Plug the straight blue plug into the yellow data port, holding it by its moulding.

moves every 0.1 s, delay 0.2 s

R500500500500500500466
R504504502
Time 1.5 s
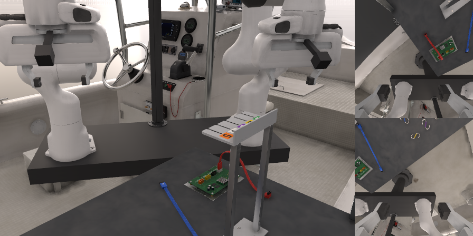C522 R442539399500600500401500483080e399475511 L567546424500600500401500483080e572475543

R511510506502499500500
R520517510503498501500
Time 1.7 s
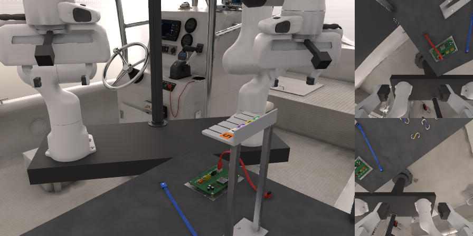C522 R442539399500600500401500483080e399475511 L567546424500600500401500483080e572475543

R526523513504498501500
R530528516506498501500
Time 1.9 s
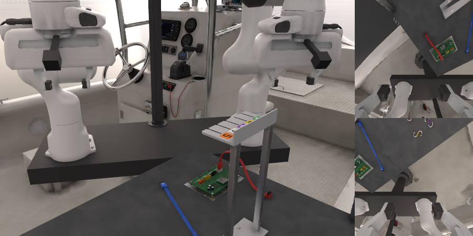C522 R445542401500600502402500482050e400475511 L567546424500600500401500483080e572475543

R532531517508497501500
R532534517509496502500
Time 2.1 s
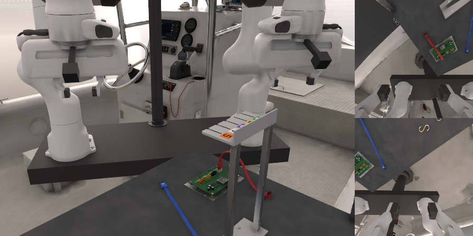C522 R451548404499600505402500481046e401475509 L567546424500600500401500483080e572475543

R532535517509496502500
R531536517510496502500
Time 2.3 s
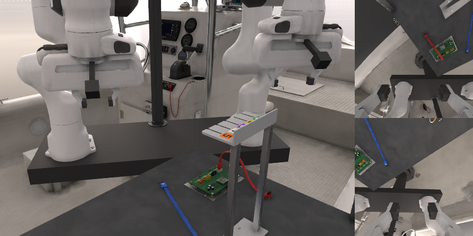C522 R457553407498599510402500479046e403475506 L567546424500600500401500483080e572475543

R530536518510495502500
R528537517511495503500
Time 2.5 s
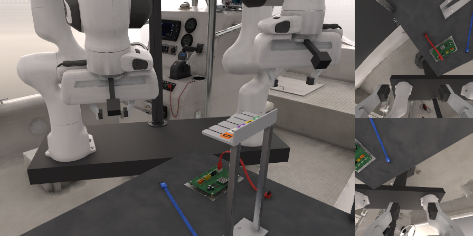C522 R466563412495598519403500475046e406476501 L567546424500600500401500483080e572475543

R528538516511496503500
R526541513511496503500
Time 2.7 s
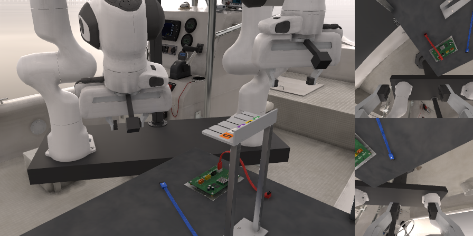C522 R472571416492596526404500471046e409477495 L567546424500600500401500483080e572475543

R524542513511495503500
R521541511510495503500
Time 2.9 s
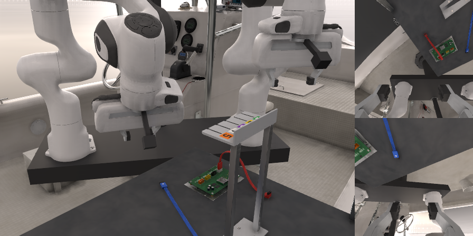C522 R478580419488593534405500469046e413480487 L567546424500600500401500483080e572475543

R517538508508496503500
R512532504506498502500
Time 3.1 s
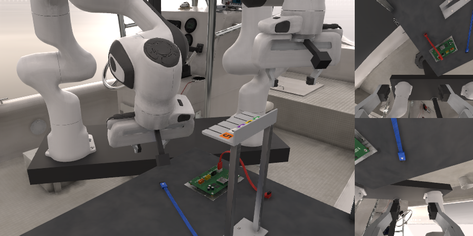C522 R484589422484590541406500465046e418484480 L567546424500600500401500483080e572475543

R508526501503499501500
R504519500
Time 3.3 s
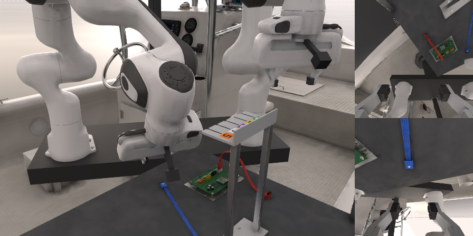C522 R487597424481587546408500462046e423489473 L567546424500600500401500483080e572475543

R502511500
R501506499
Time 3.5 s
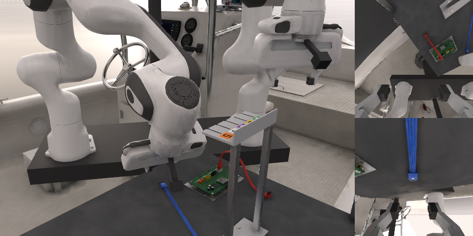C522 R488602424480586548408500461046e425492469 L567546424500600500401500483080e572475543

hold
hold
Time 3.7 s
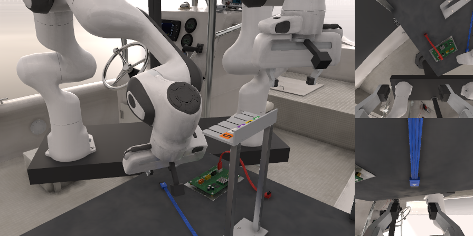C522 R489604424480586547408500461046e426493468 L567546424500600500401500483080e572475543

hold
hold
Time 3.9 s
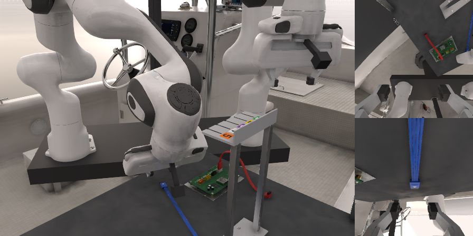C522 R489605423480586547408500462046e426494468 L567546424500600500401500483080e572475543

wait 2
R500505499504500501484
R500509497507500503500
R501511494511500505500
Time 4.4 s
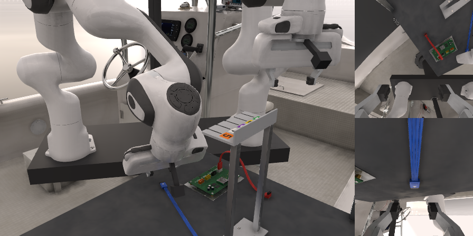C522 R489605423480586547408500462046e426494468 L567546424500600500401500483080e572475543

R503508492513500505500
R504508489512500505500
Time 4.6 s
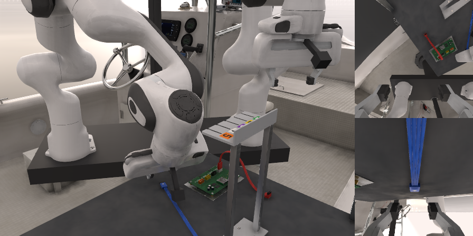C522 R489607423478583552408500462046e428497465 L567546424500600500401500483080e572475543

R504507488509500504500
R504505491505500502500
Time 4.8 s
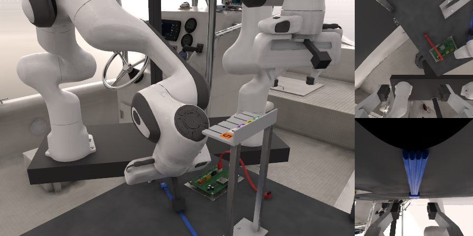C522 R489608422476578557408500461044e430503460 L567546424500600500401500483080e572475543

R503503495
R502502497500500500470
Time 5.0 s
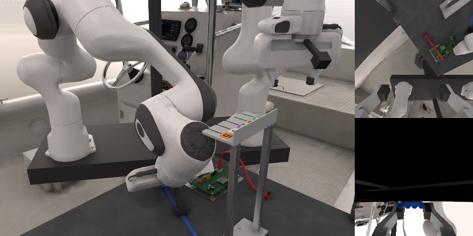C522 R490610418473572564408500461030e432509455 L567546424500600500401500483080e572475543

hold
hold
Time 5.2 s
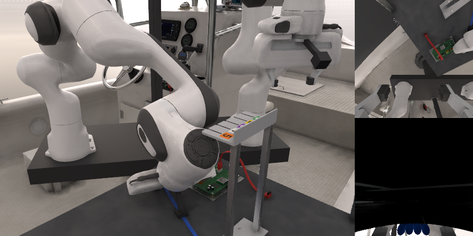C522 R491610418473570566408500461030e433511454 L567546425500600500401500483080e572475543

R500503500
hold
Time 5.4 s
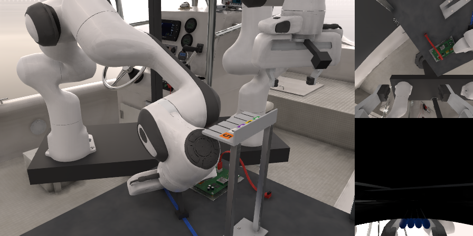C522 R491610417473570566408500461013e433511454 L567546424500600500401500483080e572475543

hold
R499499505498499499500
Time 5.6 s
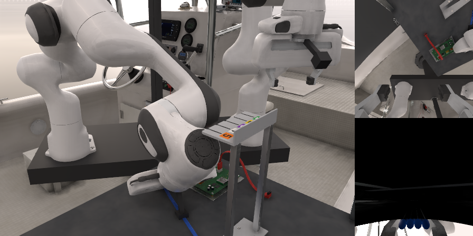C522 R491610417472570566408500461013e433511454 L567546424500600500401500483080e572475543

R498495510495499498500
R499490513491497496500
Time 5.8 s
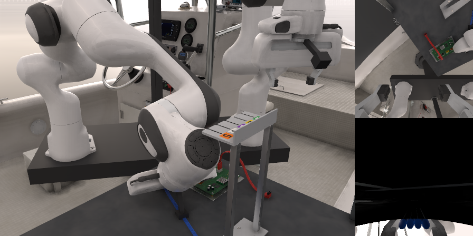C522 R491610417472570566408500461013e433511454 L567546424500600500401500483080e572475543

R502487511487495494500
R505488509485494492500
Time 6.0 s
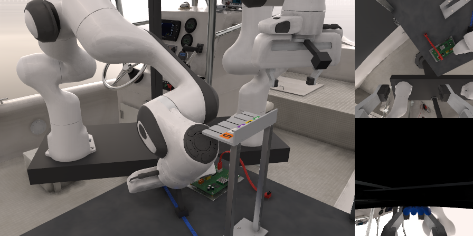C522 R491609419473573563408500461013e432508456 L567546424500600500401500483080e572475543

R506489507484494492500
R508490505484493492500
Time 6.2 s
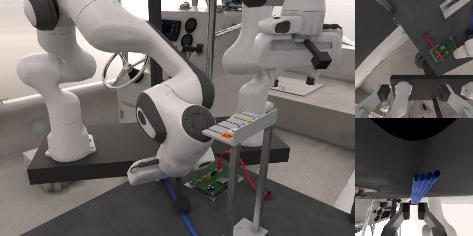C522 R491606422474579555410500457013e430501462 L567546424500600500401500483080e572475543

R510491505484491491500
R510493504485491491500
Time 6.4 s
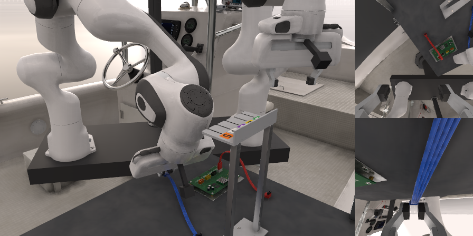C522 R492604423477587544412500453013e428495467 L567546424500600500401500483080e572475543

R510493502486491491500
R511494501487490490500
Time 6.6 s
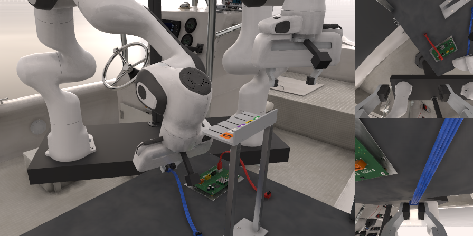C522 R495602424480593532415500447013e426490473 L567546424500600500401500483080e572475543

R511495501487489490500
R511496501488489489500
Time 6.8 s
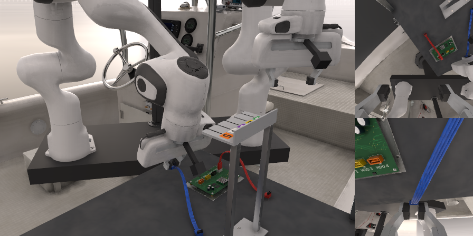C522 R497601425485597521419500441013e425487477 L567546424500600500401500483080e572475543

R512496501488489489500
R512496500489490489500
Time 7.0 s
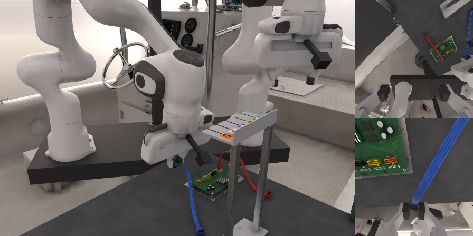C522 R499600425491599510424500435013e423485481 L567546424500600500401500483080e572475543

R512496500490490488500
R512497500490490487500
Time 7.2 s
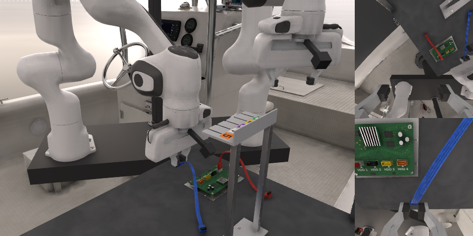C522 R502599425499600501430500428013e422484484 L567546424500600500401500483080e572475543

R513498500490490486500
R514499500490492486500
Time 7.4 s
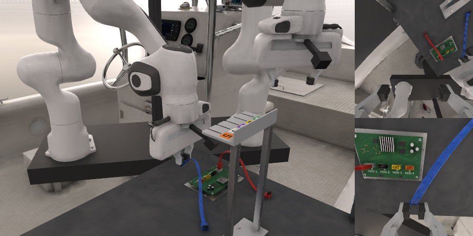C522 R505598425508599493436500423013e421483485 L567546424500600500401500483080e572475543

R514499498490495485500
R515501498489499484500
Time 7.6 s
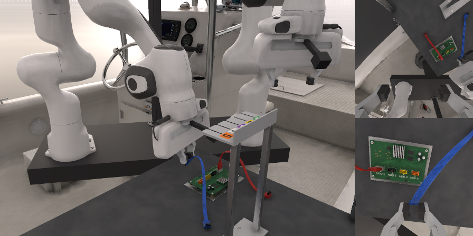C522 R508597425519597487443500418013e420482486 L567546424500600500401500483080e572475543

R514503498490502485500
R512504500492504487500
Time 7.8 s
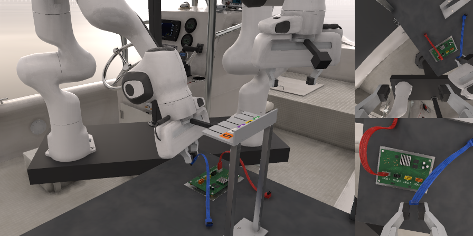C522 R510597425528594482446500416013e421483485 L567546424500600500401500483080e572475543

R510503499493506489500
R509504498493507491500
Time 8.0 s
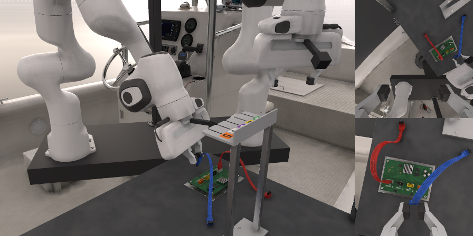C522 R514597425541587473445500416013e424484484 L567546424500600500401500483080e572475543

R507505497492509492500
R506506497492510492500
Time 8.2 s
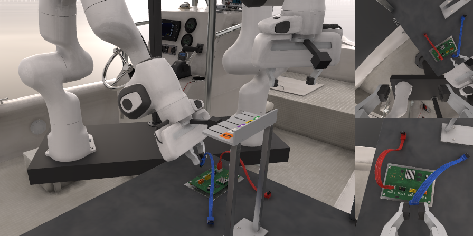C522 R516598425547582467442501419013e429486486 L567546424500600500401500483080e572475543

R505507498494509494500
R503508498496506497500
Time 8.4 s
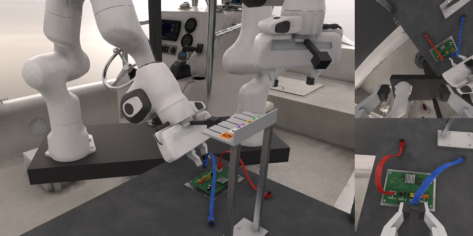C522 R518599424550577460437501422013e436488490 L567546424500600500401500483080e572475543

R502508498497503499500
R501507499
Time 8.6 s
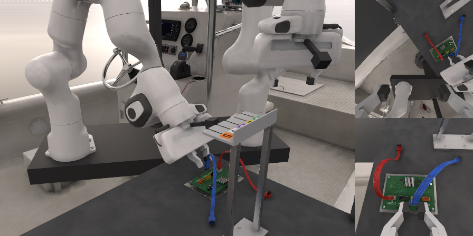C522 R519599424551573455433501426013e442490493 L567546424500600500401500483080e572475543

hold
hold
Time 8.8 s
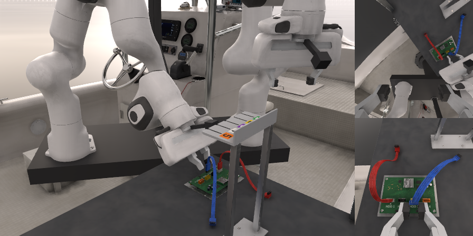C522 R519601424551571451431500428013e445492494 L567546424500600500401500483080e572475543

hold
hold
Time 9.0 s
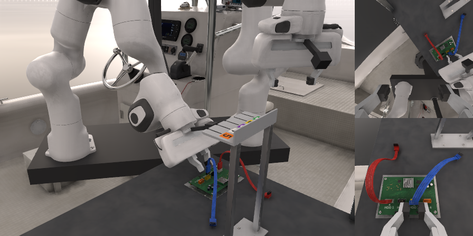C522 R519602424550571451430500428013e446493494 L567546424500600500401500483080e572475543

hold
hold
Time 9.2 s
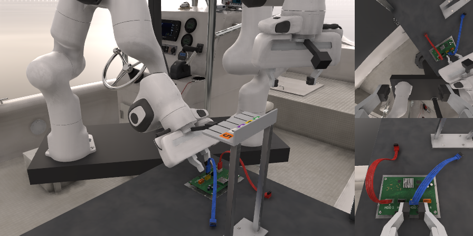C522 R519602424550571451430500428013e446493494 L567546424500600500401500483080e572475543

hold
hold
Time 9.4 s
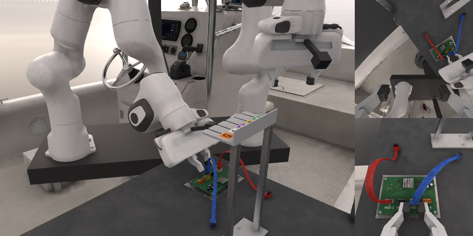C522 R519602424550571451430500428013e446493494 L567546424500600500401500483080e572475543

R500502499501500501500
R500504499
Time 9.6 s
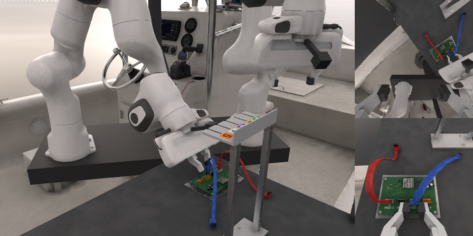C522 R519602424550571451430500428013e446493494 L567546424500600500401500483080e572475543

R499504499501500501500
R500503500
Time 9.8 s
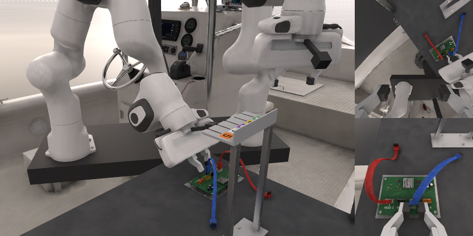C522 R519603424550571451430500428013e446493494 L567546424500600500401500483080e572475543

R500503500
R500505500
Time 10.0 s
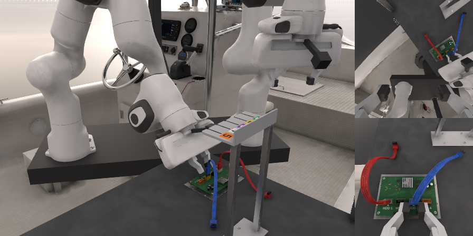C522 R519604423549572451430500428013e446493493 L567546424500600500401500483080e572475543

R500506500
R500507500
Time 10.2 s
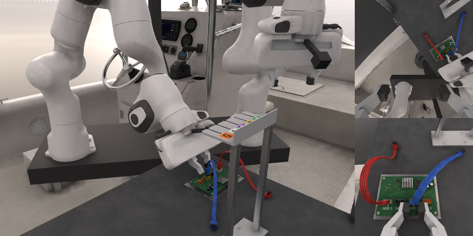C522 R519604423549572452430500428013e446494493 L567546424500600500401500483080e572475543

R500509500
R500511500
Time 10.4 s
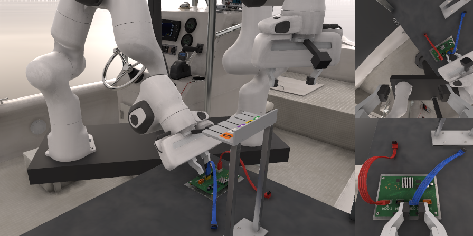C522 R519604423550572451430500428013e446494493 L567546424500600500401500483080e572475543

hold
hold
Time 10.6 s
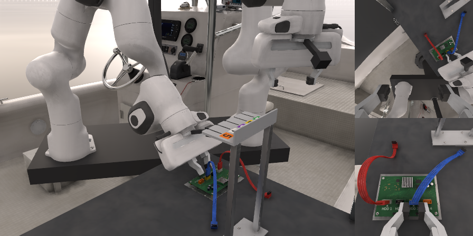C522 R519605423550572451430500428013e447494493 L567546424500600500401500483080e572475543

hold
R500506500
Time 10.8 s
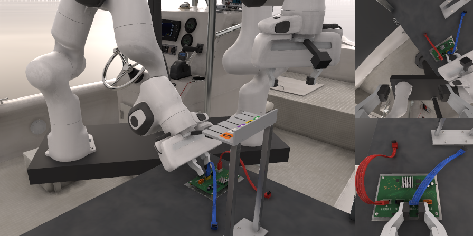C522 R519605423550571451430500429013e447495493 L567546424500600500401500483080e572475543

R500503500
R500500500
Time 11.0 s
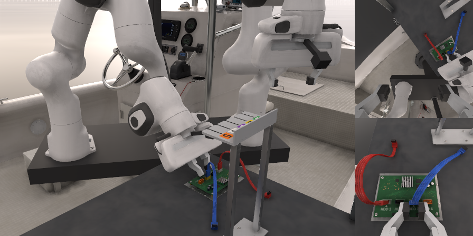C522 R519605423550572451430500429013e447495493 L567546424500600500401500483080e572475543

R500499500
hold
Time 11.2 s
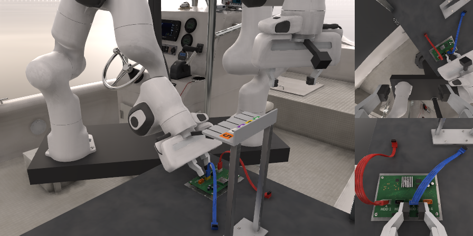C522 R519605423550572451430500428013e447495493 L567546424500600500401500483080e572475543

hold
hold
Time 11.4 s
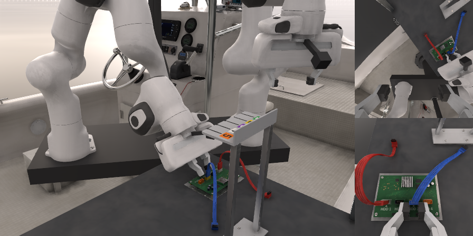C522 R519605423549572452430500428013e447494493 L567546424500600500401500483080e572475543

hold
R500499500500500500513
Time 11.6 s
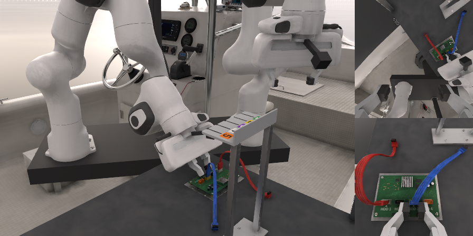C522 R519605423549572452430500428013e447494493 L567546424500600500401500483080e572475543

hold
hold
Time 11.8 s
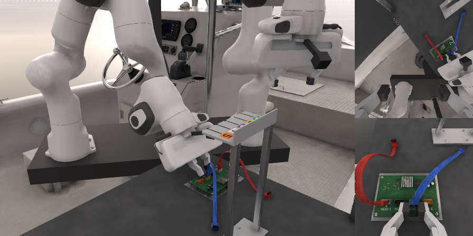C522 R519605423549572452430500428013e447494493 L567546424500600500401500483080e572475543

hold
hold
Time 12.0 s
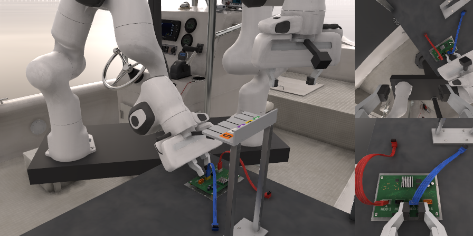C522 R519605423549572452430500429013e447494493 L567546424500600500401500483080e572475543

hold
R498498502
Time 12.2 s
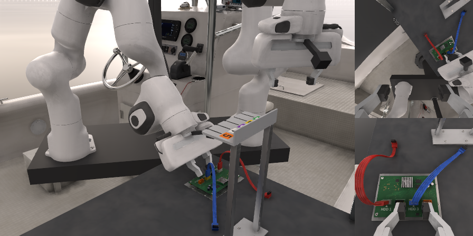C522 R519605423549572451430500429026e447494493 L567546424500600500401500483080e572475543

R496493504
R493486507
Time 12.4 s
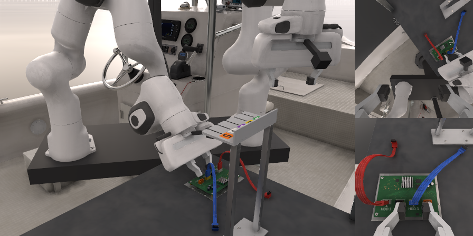C522 R519605423549572452430500429026e447494493 L567546424500600500401500483080e572475543

R490479509
R490471510
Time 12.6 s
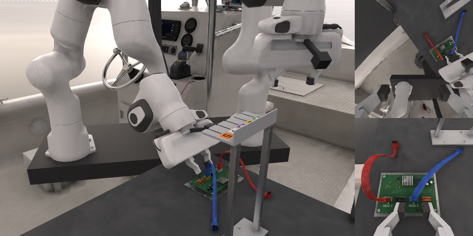C522 R518603425549572452430500428026e446493494 L567546424500600500401500483080e572475543

R490465510
R491467509
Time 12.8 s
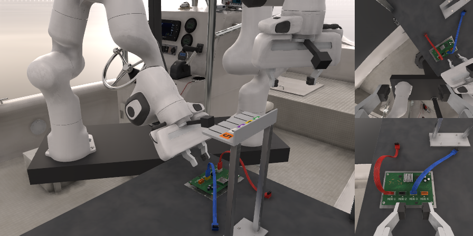C522 R516597427549572452430500428026e441489496 L567546424500600500401500483080e572475543

R493474506
R496485504
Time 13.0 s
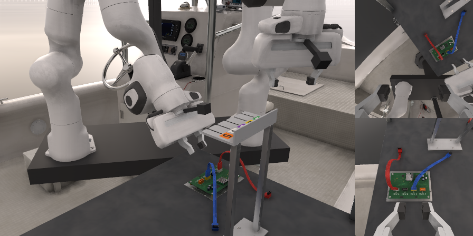C522 R513589429550572452430500428026e434485500 L567546424500600500401500483080e572475543

hold
hold
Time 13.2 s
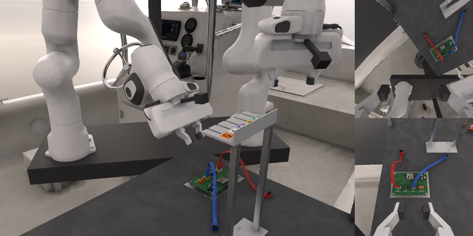C522 R512584430550572452431500428026e429481502 L567546424500600500401500483080e572475543

R501500499
R500499499
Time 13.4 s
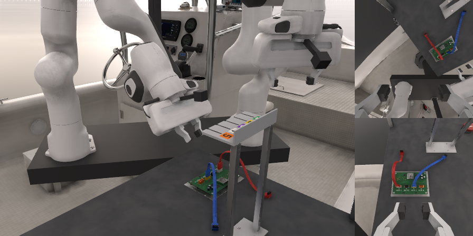C522 R512584431549572452430500428026e427481503 L567546424500600500401500483080e572475543

hold
hold
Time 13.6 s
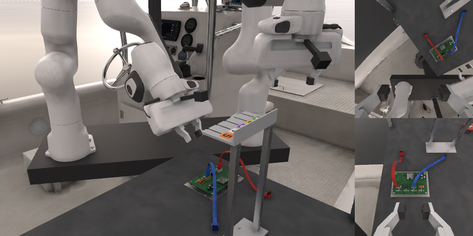C522 R512584430549572452430500428026e427481503 L567546424500600500401500483080e572475543

hold
hold
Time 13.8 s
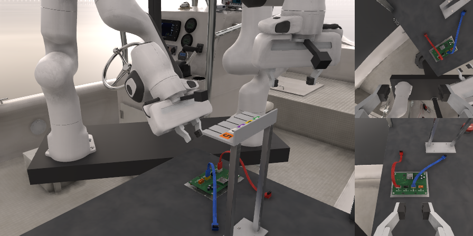C522 R512584430549572452430500428026e427481503 L567546424500600500401500483080e572475543

hold
hold
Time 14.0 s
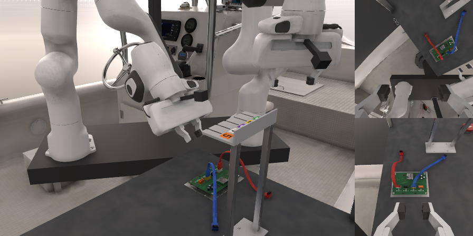C522 R512584430549572452430500428026e427481503 L567546424500600500401500483080e572475543

hold
hold
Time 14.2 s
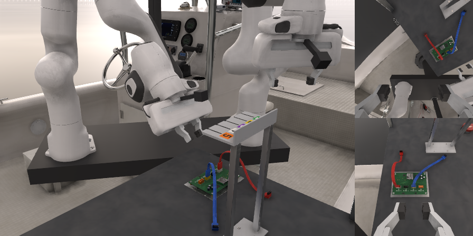C522 R512584430549572452430500428026e427481503 L567546424500600500401500483080e572475543

hold
hold
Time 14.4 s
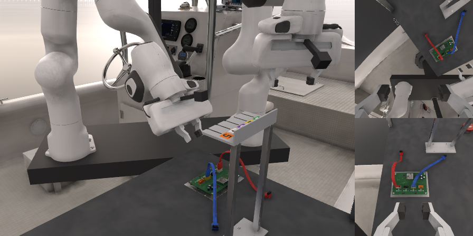C522 R512584430549572452430500428026e427481503 L567546424500600500401500483080e572475543

done
